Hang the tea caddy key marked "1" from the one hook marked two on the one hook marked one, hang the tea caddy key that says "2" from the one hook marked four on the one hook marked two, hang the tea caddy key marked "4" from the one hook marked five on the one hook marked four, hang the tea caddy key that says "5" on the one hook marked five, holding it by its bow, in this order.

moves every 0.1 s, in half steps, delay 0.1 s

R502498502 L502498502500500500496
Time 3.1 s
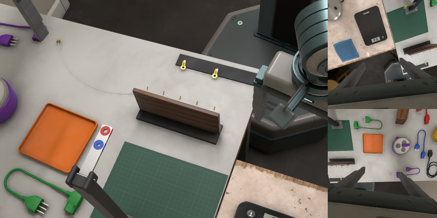C561 R402667392500600500415500553128e403613476 L533673324500600500415500553128e617618333

L497498507496500503500
L491500516493498504487
L478502535485496509500
L463504558476496513483
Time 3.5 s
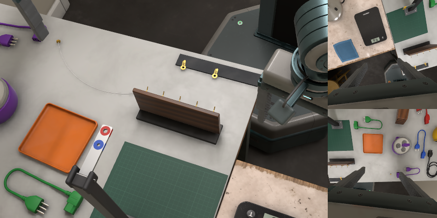C561 R402667391500600500415500553128e403613476 L532673325499600498415500553111e617618333

L447510582469494516500
L435518601465494517484e452470506
L428528610465494519500e430464508
L425536613465494519483
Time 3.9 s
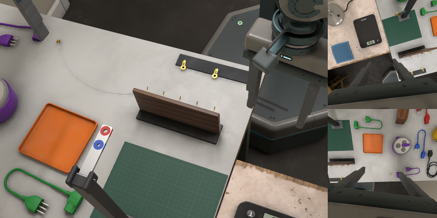C561 R402667392500600500415500553128e403613476 L525674335492598484413502550078e614615334

L425544613465494519500
L424552611465494519483
L423564605465494521500
L424572599465494521500e317496533
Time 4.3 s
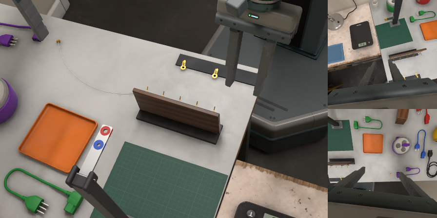C561 R402667392500600500415500553128e403613476 L511682355483591461411503546044e597609336

L425584586465494521500e304514541
L427594572465494521500e298536551
L435600550465494521500
L444600524465494521500
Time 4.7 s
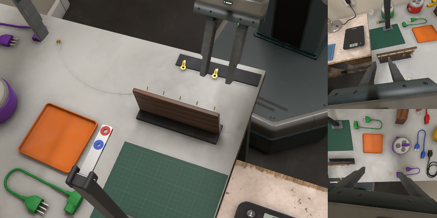C561 R402667392500600500415500553128e403613476 L499696368476579444409502542044e566609342

L460586504469494518500
L474564491476496515500
L488538490484498509500
L496518493491498506500
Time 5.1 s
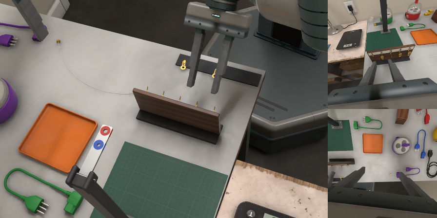C561 R402667392500600500415500553128e403613476 L492709369471567431408500539044e544621349

hold
hold
hold
hold
hold
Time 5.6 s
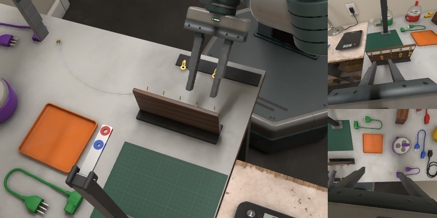C561 R402667392500600500415500553128e403613476 L492711368471564429408500538044e541624350

hold
L504496501
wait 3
L502498500500500500480
L501502496
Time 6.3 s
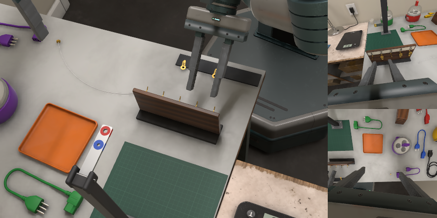C561 R402667392500600500415500553128e403613476 L492710368471564429408500538044e541623350

L498504488
L494510479500502500500
L490512471
L489514467
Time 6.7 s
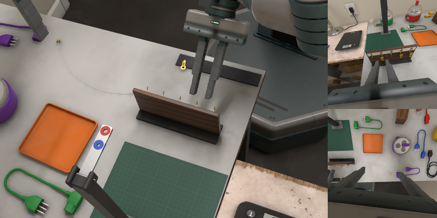C561 R402667392500600500415500553128e403613476 L491711366471564429408500539024e542624349

L488512470500500500496
L491510477
L495506485
hold
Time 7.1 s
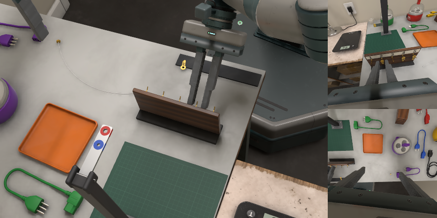C561 R402667392500600500415500553128e403613476 L489714361471564429408500539020e544625347

hold
L502498500
L502498500500500502495
hold
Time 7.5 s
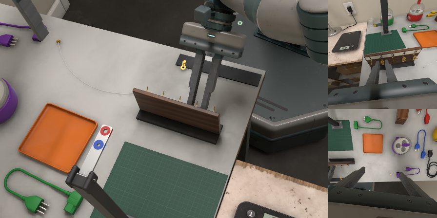C561 R402667392500600500415500553128e403613476 L489714361471564429408500539020e545625346

hold
L502498502
L502498502500500500495
hold
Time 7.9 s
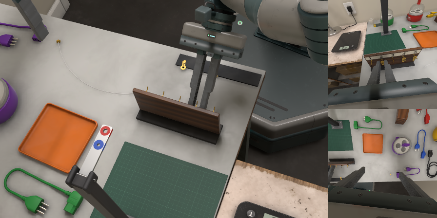C561 R402667392500600500415500553128e403613476 L489714361470564429408500539012e545625346

hold
hold
L502496502504500497500
L503494504509500496500
L503494505519500492500
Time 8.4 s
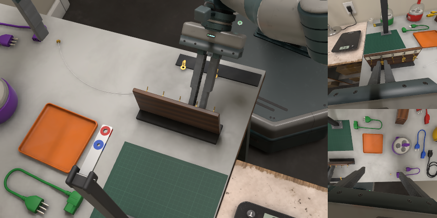C561 R402667392500600500415500553128e403613476 L489714361471565430408500539013e545625346

L505494507526500489500
L506496509532500487500
L506496509536500485500
L506494511538500486500
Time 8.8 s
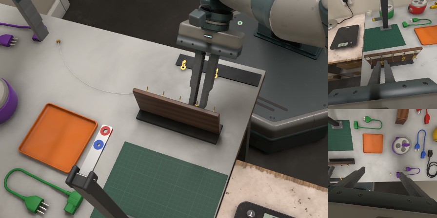C561 R402667392500600500415500553128e403613476 L489713362475576440408500539013e551623343

L506490511536500487500
L507488513530500488500
L507486513525502491500e531488492
L507486515e520490496
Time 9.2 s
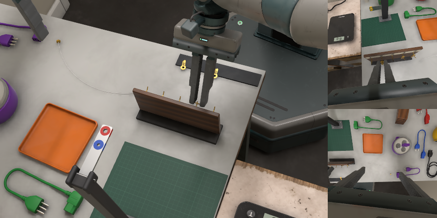C561 R402667392500600500415500553128e403613476 L490712363482587455408500539013e559622340

L509484515
L521484512504500499500
L532484508
L548488494
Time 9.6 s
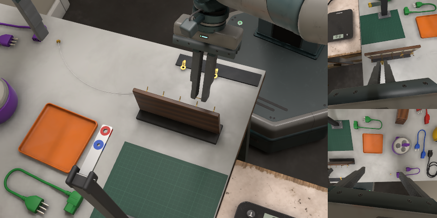C561 R402667392500600500415500553128e403613476 L491710365483590459408500539013e562620339

L554494483
L546502476
L532506477
L518506486
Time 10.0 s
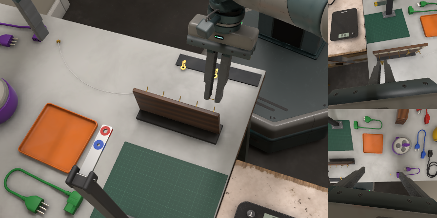C561 R402667392500600500415500553128e403613476 L499709363483590460408500539013e569619337

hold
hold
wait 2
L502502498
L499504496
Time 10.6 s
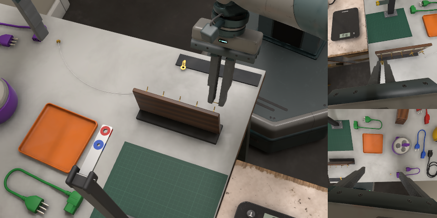C561 R402667392500600500415500553128e403613476 L500710362483590460408500539013e571620336

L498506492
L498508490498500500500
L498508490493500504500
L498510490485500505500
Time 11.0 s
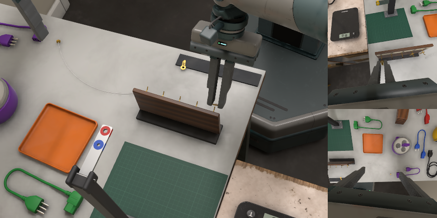C561 R402667392500600500415500553128e403613476 L499711361483590459408500539013e571621336

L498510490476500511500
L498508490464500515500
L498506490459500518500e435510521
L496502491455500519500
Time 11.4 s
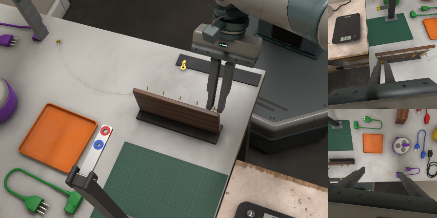C561 R402667392500600500415500553128e403613476 L499713359479584450408500539013e567622337

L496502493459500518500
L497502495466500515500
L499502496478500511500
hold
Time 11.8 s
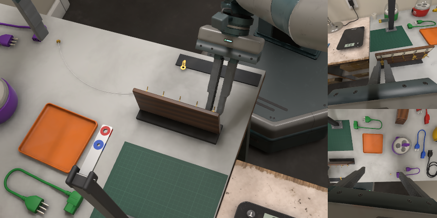C561 R402667392500600500415500553128e403613476 L498714357472568433408500539013e555624341

hold
hold
hold
hold
L502500500
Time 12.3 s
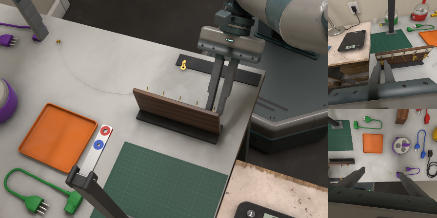C561 R402667392500600500415500553128e403613476 L498714357470564429408500539013e552626342

hold
L502500500500500500512
hold
hold
hold
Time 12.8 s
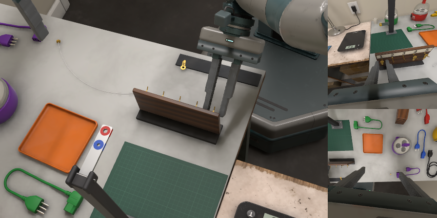C561 R402667392500600500415500553128e403613476 L498714357470564429408500539025e552626342

hold
hold
hold
hold
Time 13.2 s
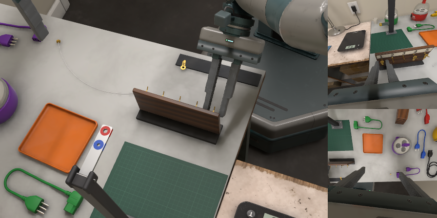C561 R402667392500600500415500553128e403613476 L498714357470564429408500539025e552626342

hold
hold
L504498501
L505496507
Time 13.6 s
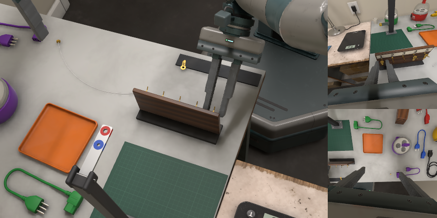C561 R402667392500600500415500553128e403613476 L498714357470564429408500539025e552626342

L509494513
L511490524
L513486532
L500486539
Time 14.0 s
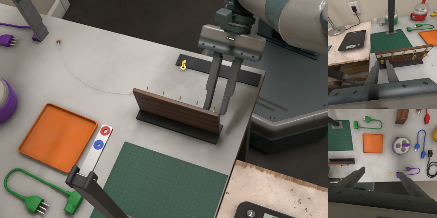C561 R402667392500600500415500553128e403613476 L499714358470564429408500539025e552626342

L480488543
L452492544
L428494549e429484553
L412496548e423472564
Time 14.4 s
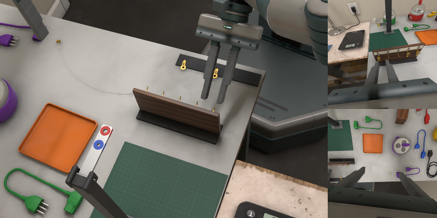C561 R402667392500600500415500553128e403613476 L496712364470564429408500539025e546626346

L405496546e426472568
L410498538
L418500529
L436500517
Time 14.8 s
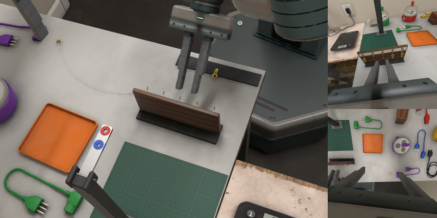C561 R402667392500600500415500553128e403613476 L482712372471564429408501539025e533622356

L456502507
L476500503
hold
hold
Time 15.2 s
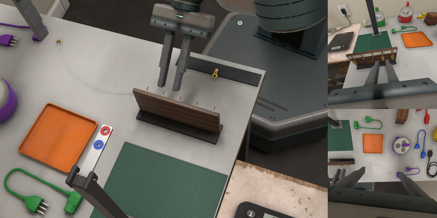C561 R402667392500600500415500553128e403613476 L473712373471564429408500538025e529623360

hold
hold
L498502492
L495504485
L491508475
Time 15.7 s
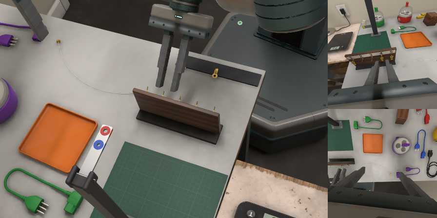C561 R402667392500600500415500553128e403613476 L472712373470564429408500539025e529623360

L491508473500500500495
L493508477
L497506484
L498502492
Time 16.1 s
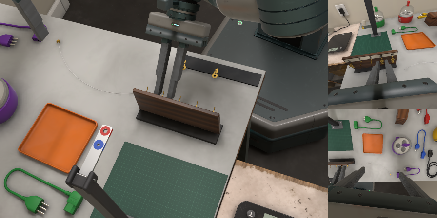C561 R402667392500600500415500553128e403613476 L471714369470564429408500539020e530624358

hold
hold
L502498500500500500495
hold
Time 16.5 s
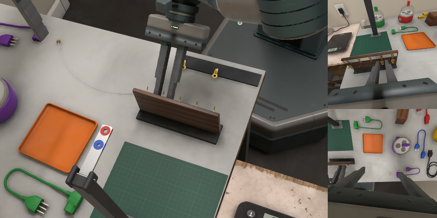C561 R402667392500600500415500553128e403613476 L470714368470564429408500539017e531625358

L502498500500500500495
hold
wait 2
L504496501506502499500
L505494503512502498500
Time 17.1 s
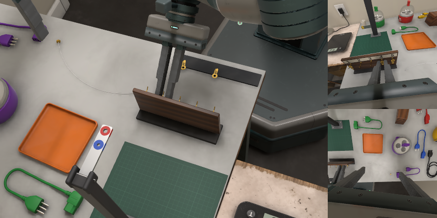C561 R402667392500600500415500553128e403613476 L470714368471564429408500539012e531625358

L505494505519500494500
L505496507527500491500
L506496509532500487500
L506496509536500485500
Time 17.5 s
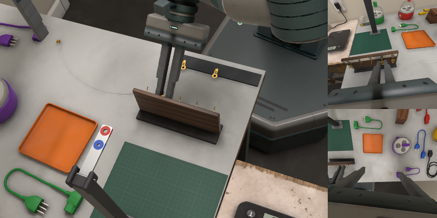C561 R402667392500600500415500553128e403613476 L471714369472571435408500539012e534623355

L506494511538500484500
L507492513536500485500
L505488513532500487500
L507486515525502491500
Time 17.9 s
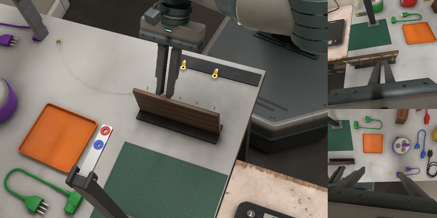C561 R402667392500600500415500553128e403613476 L471713370479584450408500539012e541623349

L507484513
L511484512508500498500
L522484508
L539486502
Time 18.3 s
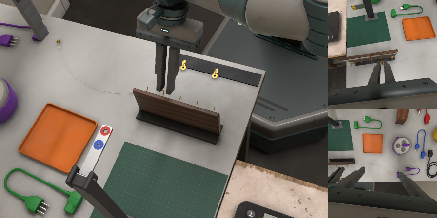C561 R402667392500600500415500553128e403613476 L472711372482590459408500540012e545623347

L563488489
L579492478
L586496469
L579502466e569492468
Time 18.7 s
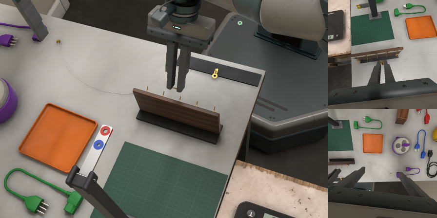C561 R402667392500600500415500553128e403613476 L479709371482590460408499539012e551621344

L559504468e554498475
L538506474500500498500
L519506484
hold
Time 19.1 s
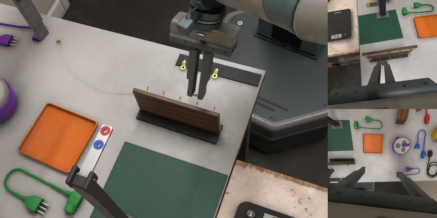C561 R402667392500600500415500553128e403613476 L490710366482590460408499539012e561620340

hold
hold
L504498501
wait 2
L502498502491500504500
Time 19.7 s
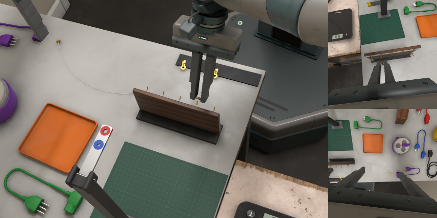C561 R402667392500600500415500553128e403613476 L491711365483590460408500539012e562621339

L502498502483500507500
L502500500476500511500
L501502496474500511500
L499506494
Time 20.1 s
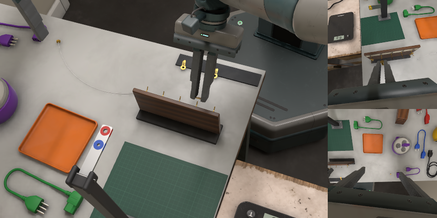C561 R402667392500600500415500553128e403613476 L491711365480586454408500539012e559620340

L498508492487500507500
L498508490489498504500
L500508490485500507500
L498508490476500511500
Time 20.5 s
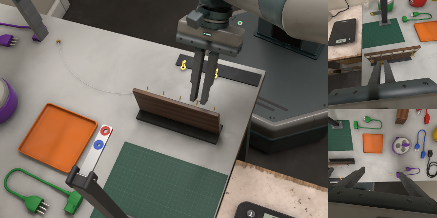C561 R402667392500600500415500553128e403613476 L490712364477581446408500539012e555621342

L498508490466500515500
L496506489458500516500
L496504489457500519500
L496502491461500518500
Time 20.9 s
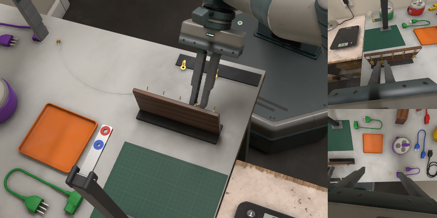C561 R402667392500600500415500553128e403613476 L489713362472570434408500539012e548624345

L499502494468500515500
L501500496478500511500
hold
L502500500
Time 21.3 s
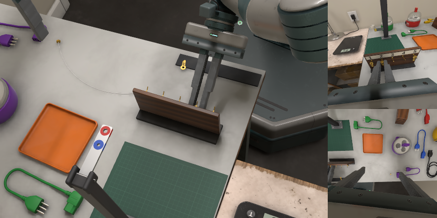C561 R402667392500600500415500553128e403613476 L489714361467554423408500539012e538628350

hold
hold
hold
hold
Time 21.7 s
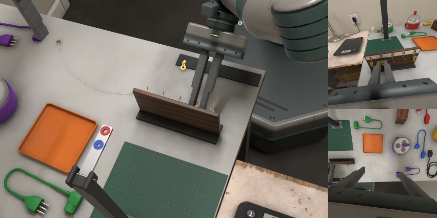C561 R402667392500600500415500553128e403613476 L489714360466551421408499539012e537629351

hold
hold
hold
L502502502502500500512
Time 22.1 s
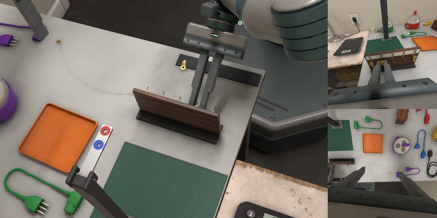C561 R402667392500600500415500553128e403613476 L489714360466551421408499539012e537629351

hold
L502500500
hold
hold
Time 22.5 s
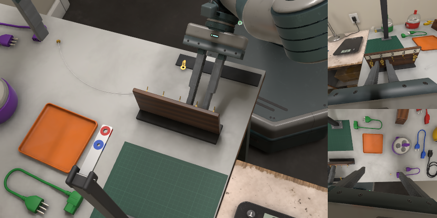C561 R402667392500600500415500553128e403613476 L489715360466552422408499539024e537629350

hold
hold
L504496507e492486512
L507492513e486476521
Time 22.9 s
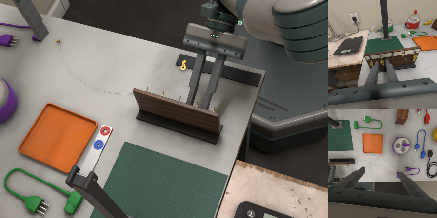C561 R402667392500600500415500553128e403613476 L489714360466552422408499539024e537629350

L511488524e476464533
L513484532e476468531
L500484539504500497500
L482488542505500497500
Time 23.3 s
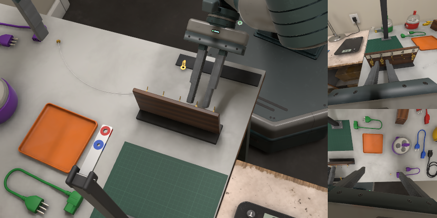C561 R402667392500600500415500553128e403613476 L489713363466552422408499539024e534625354

L452490546509500496500
L430494549511500494500
L414496548511500494500
L405498546513500493500
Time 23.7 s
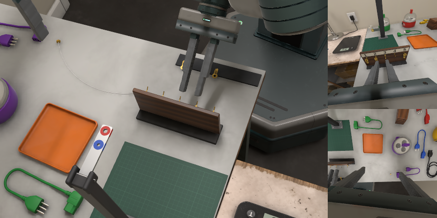C561 R402667392500600500415500553128e403613476 L486712369467555423408500539024e530623359

L408498539513500495500
L416498531513500495500
L436500519510500498500
L457500509508500498500
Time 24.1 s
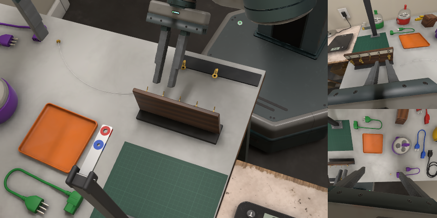C561 R402667392500600500415500553128e403613476 L469712376470562427408501538024e525623364

L476500503
hold
hold
hold
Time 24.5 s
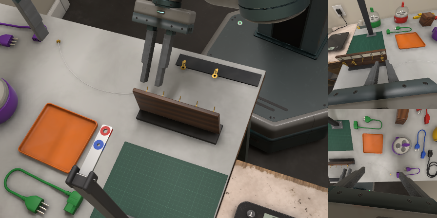C561 R402667392500600500415500553128e403613476 L463712377471565429408500538024e524624365

hold
L498502492500502500500
L496506482
L493508475
L491508473500502502495
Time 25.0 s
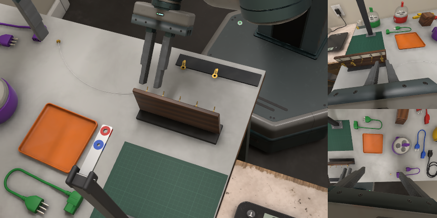C561 R402667392500600500415500553128e403613476 L463713376471565430408500539024e524624364

L491506477
L495504485
L498502492
hold
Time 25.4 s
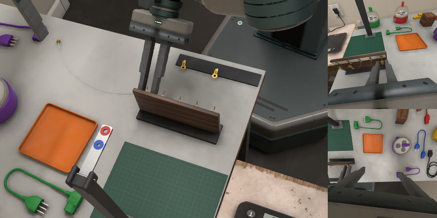C561 R402667392500600500415500553128e403613476 L461714372470565430408500540019e525625363

hold
L502498500498500500495
hold
L502498502500500500496
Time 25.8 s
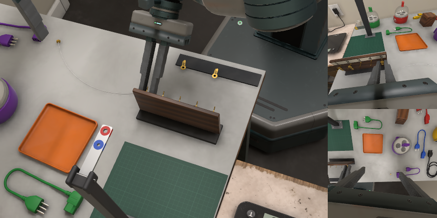C561 R402667392500600500415500553128e403613476 L461714372470564430408500540014e526626362

L502498502500500500500
hold
hold
hold
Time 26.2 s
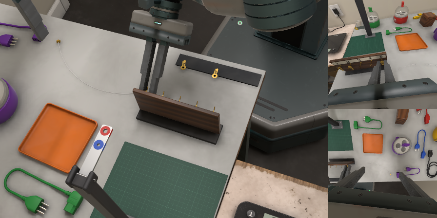C561 R402667392500600500415500553128e403613476 L461714372470564430408500540013e525626362

hold
L502496502504500499500
L505494503509500496500
L505494505519500492500
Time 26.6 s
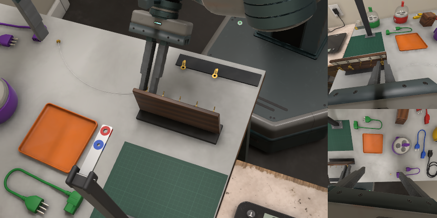C561 R402667392500600500415500553128e403613476 L461714372470565430408500540013e525626362

L505494505526498489500
L505494507534500487500
L506496509536500485500
L506494511538500484500
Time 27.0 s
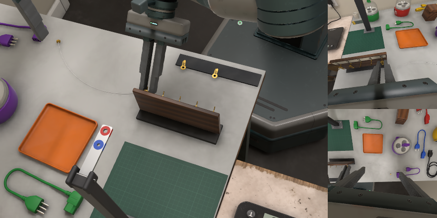C561 R402667392500600500415500553128e403613476 L461713373475576440408500539013e530625359

L507492513536500487500
L507488513530500488500
L509486513525500491500
L507486515
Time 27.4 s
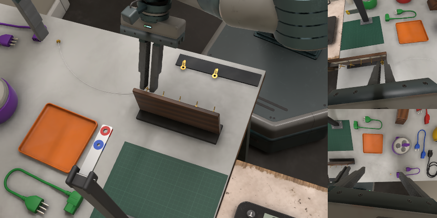C561 R402667392500600500415500553128e403613476 L462712375481587455408500539013e535625353

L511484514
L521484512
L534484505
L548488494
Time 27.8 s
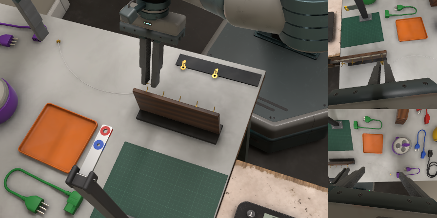C561 R402667392500600500415500553128e403613476 L464710377482590460408500539013e537624352

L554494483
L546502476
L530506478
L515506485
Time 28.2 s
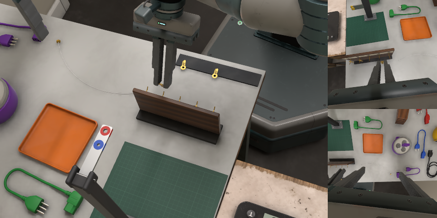C561 R402667392500600500415500553128e403613476 L471710374482590460408499539013e543623348

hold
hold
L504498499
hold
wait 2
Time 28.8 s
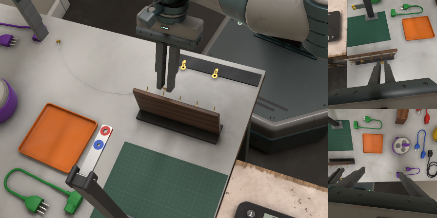C561 R402667392500600500415500553128e403613476 L472710373482590460408500539013e545623347

L502498502509500496500
L502498502517500493500
L502500500524500489500
L502500500526500489500
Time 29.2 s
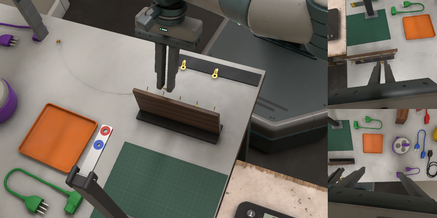C561 R402667392500600500415500553128e403613476 L472711373485592464408500539013e546624346

L499504496
L499506494
L498508492498500500500
L498508490487500507500
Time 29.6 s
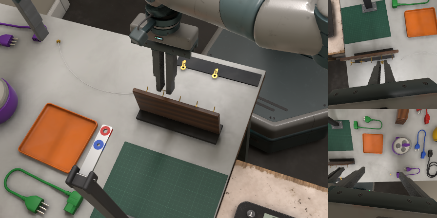C561 R402667392500600500415500553128e403613476 L472711372489596473408500539013e548627344

L498508490476500511500
L498508490466500515500
L498506490458500516500
L496504491457500519500
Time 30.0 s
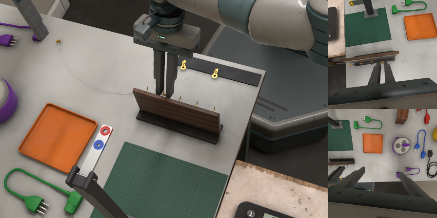C561 R402667392500600500415500553128e403613476 L471713370484591461408500539013e546626345

L496504491461500518500e458488533
L496502493468500515500
L501502494480500510500
hold
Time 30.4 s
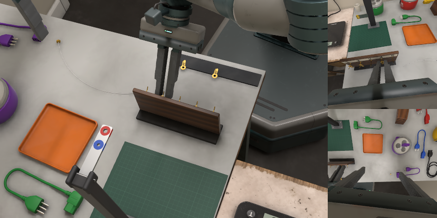C561 R402667392500600500415500553128e403613476 L470714369476579444408500539013e540624350

hold
hold
hold
hold
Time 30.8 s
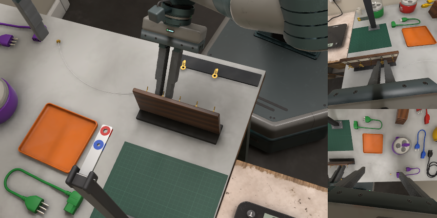C561 R402667392500600500415500553128e403613476 L470714369475577442408500539013e538624352

hold
hold
hold
L502498502500500500511
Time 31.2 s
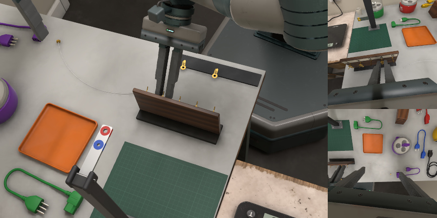C561 R402667392500600500415500553128e403613476 L470714369475577441408500539013e538624352

hold
hold
hold
L502498500
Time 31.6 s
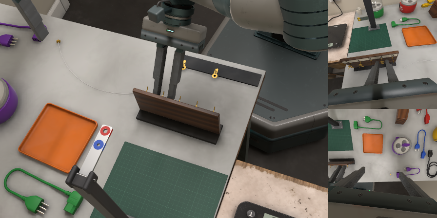C561 R402667392500600500415500553128e403613476 L470714369475577442408500539024e538624352

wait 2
L505496505
L509494513
L513488524507500496500
L517484533515500493500
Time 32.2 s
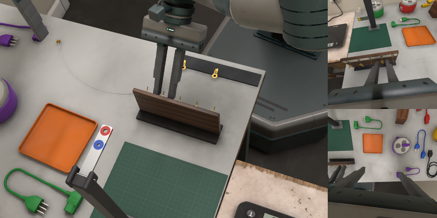C561 R402667392500600500415500553128e403613476 L471714369475577442408500539024e538624352

L524484540524500489500
L533486542532500485500
L543492542540500484500
L551496543544498483500
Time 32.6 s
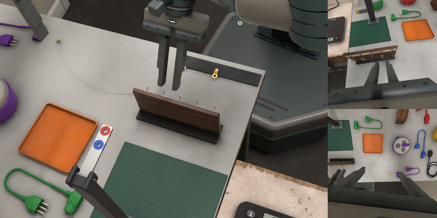C561 R402667392500600500415500553128e403613476 L474712375480585452408500539024e540622350

L557500542545498483500
L561504539545498481500
L560506537545500481500
L562510535545500481500
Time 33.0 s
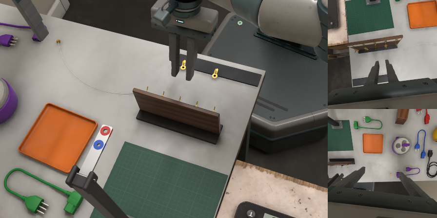C561 R402667392500600500415500553128e403613476 L483712382489596474408500538024e549625344

L562514533545500483500
L561518529545500483500
L560526527545500483500
L556530524545500481500
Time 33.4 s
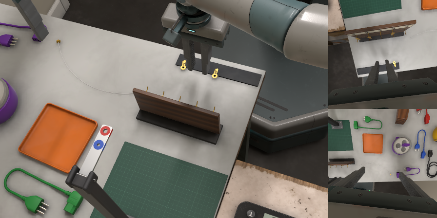C561 R402667392500600500415500553128e403613476 L492714387499600498408500538024e558631337

L547536519545498481500
L537538513543498481500e538576476
L524532507538498484500e524566485
L515524503528500488500e515550491
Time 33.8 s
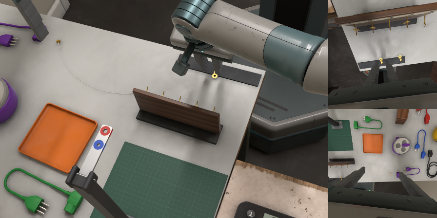C561 R402667392500600500415500553128e403613476 L499720389509597522407500538024e565643332

L508514500517500493500e509534494
L504506501e504518497
L502500502504500499500e498510500
Le500502500
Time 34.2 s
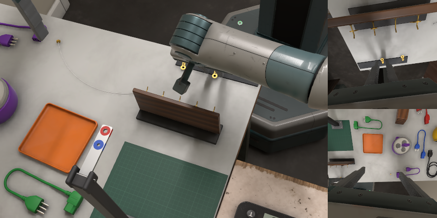C561 R402667392500600500415500553128e403613476 L500723390513594532407500537024e567649331

hold
L502498500
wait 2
L503506504
L503514505
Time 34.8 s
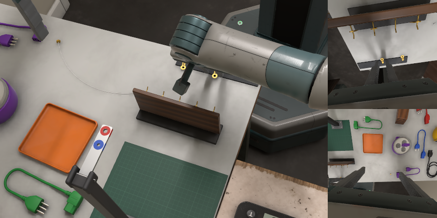C561 R402667392500600500415500553128e403613476 L500723390513594532407500538024e568649331

L505520505
L505524505498500500496
L505520503
L503516504
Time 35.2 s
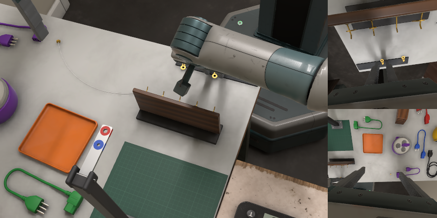C561 R402667392500600500415500553128e403613476 L500725390513594532407500538019e567651331

L502510502
hold
hold
L502502500500500500497
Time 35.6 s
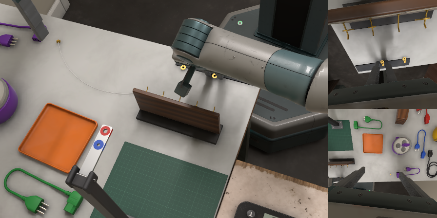C561 R402667392500600500415500553128e403613476 L501727390513594531407500538020e567652331

hold
L502502500500500500497
hold
L502502502500500500496
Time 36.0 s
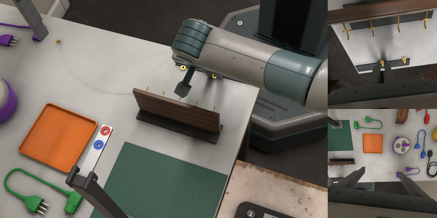C561 R402667392500600500415500553128e403613476 L500728390513594532407500538014e567652331

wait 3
L502500502
L502496502498500502500
L502486502491500504500
L500476500483500505500
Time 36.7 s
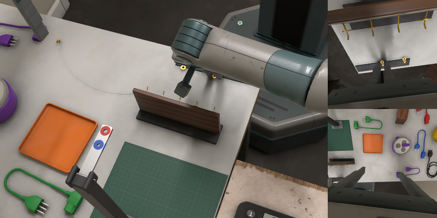C561 R402667392500600500415500553128e403613476 L500727390513594531407500538012e567652331

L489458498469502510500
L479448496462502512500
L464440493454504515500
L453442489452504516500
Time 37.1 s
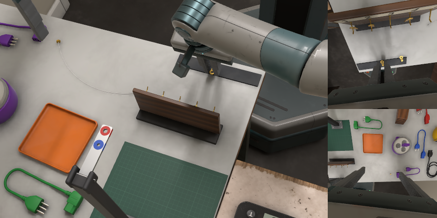C561 R402667392500600500415500553128e403613476 L498722390508598516408501538012e564644333

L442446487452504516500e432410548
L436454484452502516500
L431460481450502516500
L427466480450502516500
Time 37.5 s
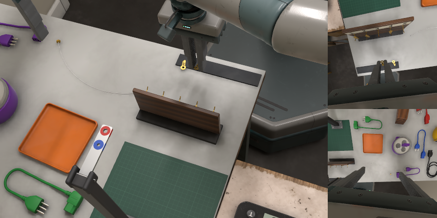C561 R402667392500600500415500553128e403613476 L489714388500599490408504539012e554630340

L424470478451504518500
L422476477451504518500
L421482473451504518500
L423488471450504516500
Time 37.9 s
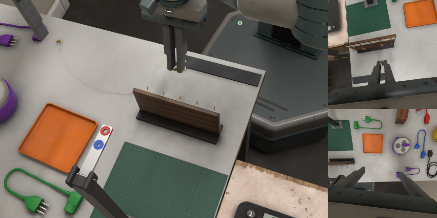C561 R402667392500600500415500553128e403613476 L477709384491593464408506539012e542621350

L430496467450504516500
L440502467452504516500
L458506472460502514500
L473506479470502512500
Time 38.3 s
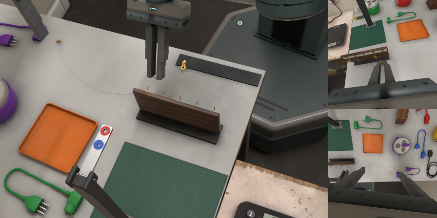C561 R402667392500600500415500553128e403613476 L466709379483579441408509539012e530618361

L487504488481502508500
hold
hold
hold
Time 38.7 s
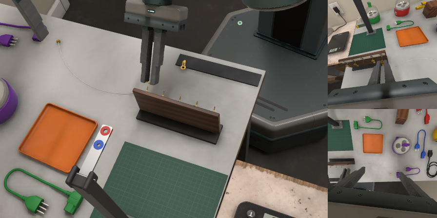C561 R402667392500600500415500553128e403613476 L463710377480572433408510539012e525619366

hold
L502502498
L501504494
L500506492
L498506490
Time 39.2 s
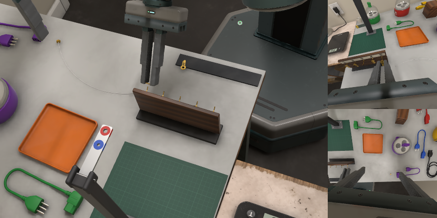C561 R402667392500600500415500553128e403613476 L463711376479571433408510539012e525619366

L498508490495500503500
L498508490489502506500
L498508490480502510500
L498508490470504512500
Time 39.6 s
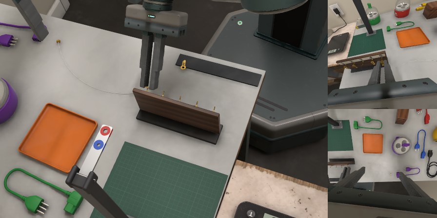C561 R402667392500600500415500553128e403613476 L462712374478569431408510539012e524620366

L498506490464504513500
L498504490462504516500
L498502490468504515500
L499502494474502511500e471532526
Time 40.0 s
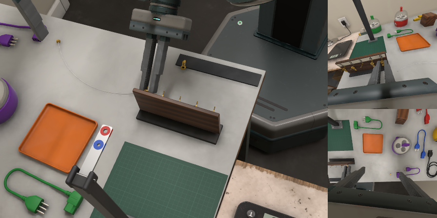C561 R402667392500600500415500553128e403613476 L461713373472553420408510539012e518623372

L501502496483502507500
hold
hold
hold
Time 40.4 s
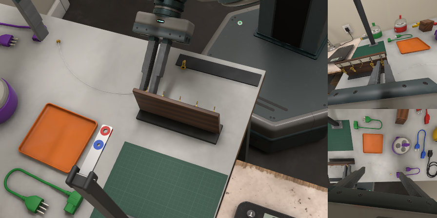C561 R402667392500600500415500553128e403613476 L461714372469544416408510539012e515626375

hold
hold
hold
L502500502500500500512
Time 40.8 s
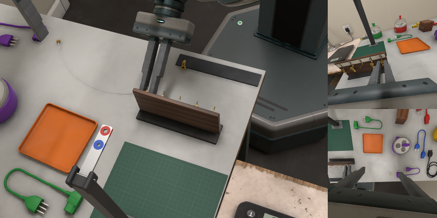C561 R402667392500600500415500553128e403613476 L461714372469544416408510539012e515627376

hold
L502498500
hold
hold
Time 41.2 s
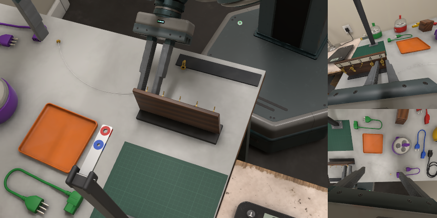C561 R402667392500600500415500553128e403613476 L461714372469544416408510539024e515627376

hold
L502498502
hold
hold
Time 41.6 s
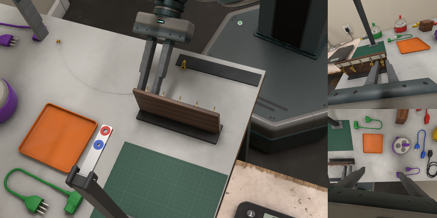C561 R402667392500600500415500553128e403613476 L461714372469544416408510539024e515627376

hold
hold
L505496505
L506494511500500500508
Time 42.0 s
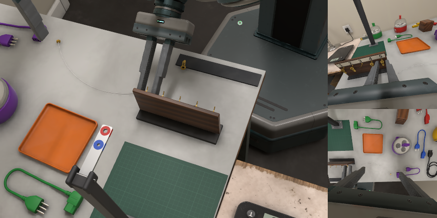C561 R402667392500600500415500553128e403613476 L461714372469544416408510539024e515627376

L513490522504500499500
L517482535507498496524
L524470548511498496500
L528458560513498495516
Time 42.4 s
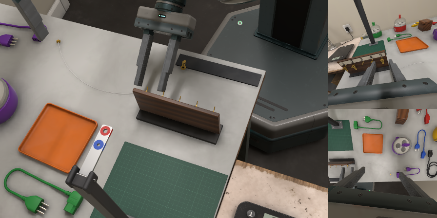C561 R402667392500600500415500553128e403613476 L463713376470546417408510539048e515626376

L531446565515498493500
L529440565517498493500
L528436558517498493500
L524440550517498493500
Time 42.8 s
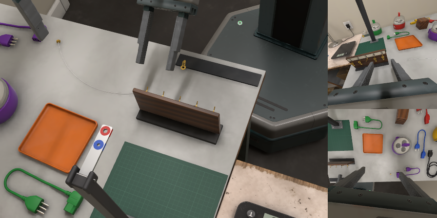C561 R402667392500600500415500553128e403613476 L467704386472554421409510539064e516620377

L518450537513498495500
L513464526511498496500
L507478515
hold
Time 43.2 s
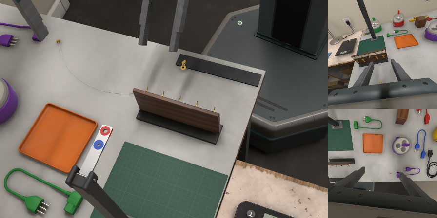C561 R402667392500600500415500553128e403613476 L469697392474561425409510539064e519614376

hold
hold
hold
hold
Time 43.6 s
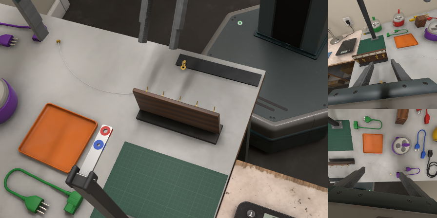C561 R402667392500600500415500553128e403613476 L469696392475562425408510539064e520613376

hold
hold
hold
hold
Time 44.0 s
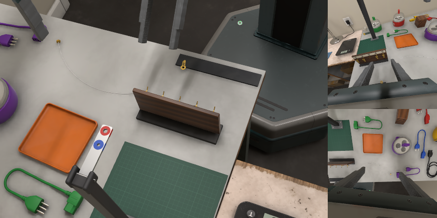C561 R402667392500600500415500553128e403613476 L469696392475562425408510539064e520613376

hold
hold
hold
hold
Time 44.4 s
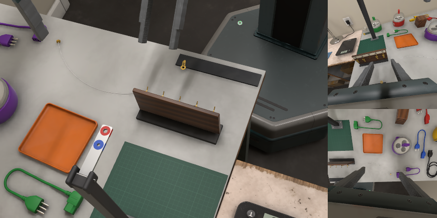C561 R402667392500600500415500553128e403613476 L469696392475562425408510539064e520613376

hold
hold
hold
hold
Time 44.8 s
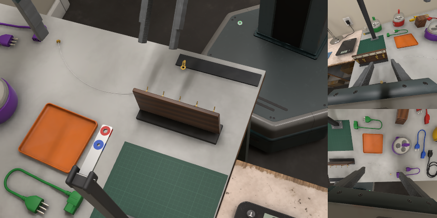C561 R402667392500600500415500553128e403613476 L469696392475562425408510539064e520614376

done
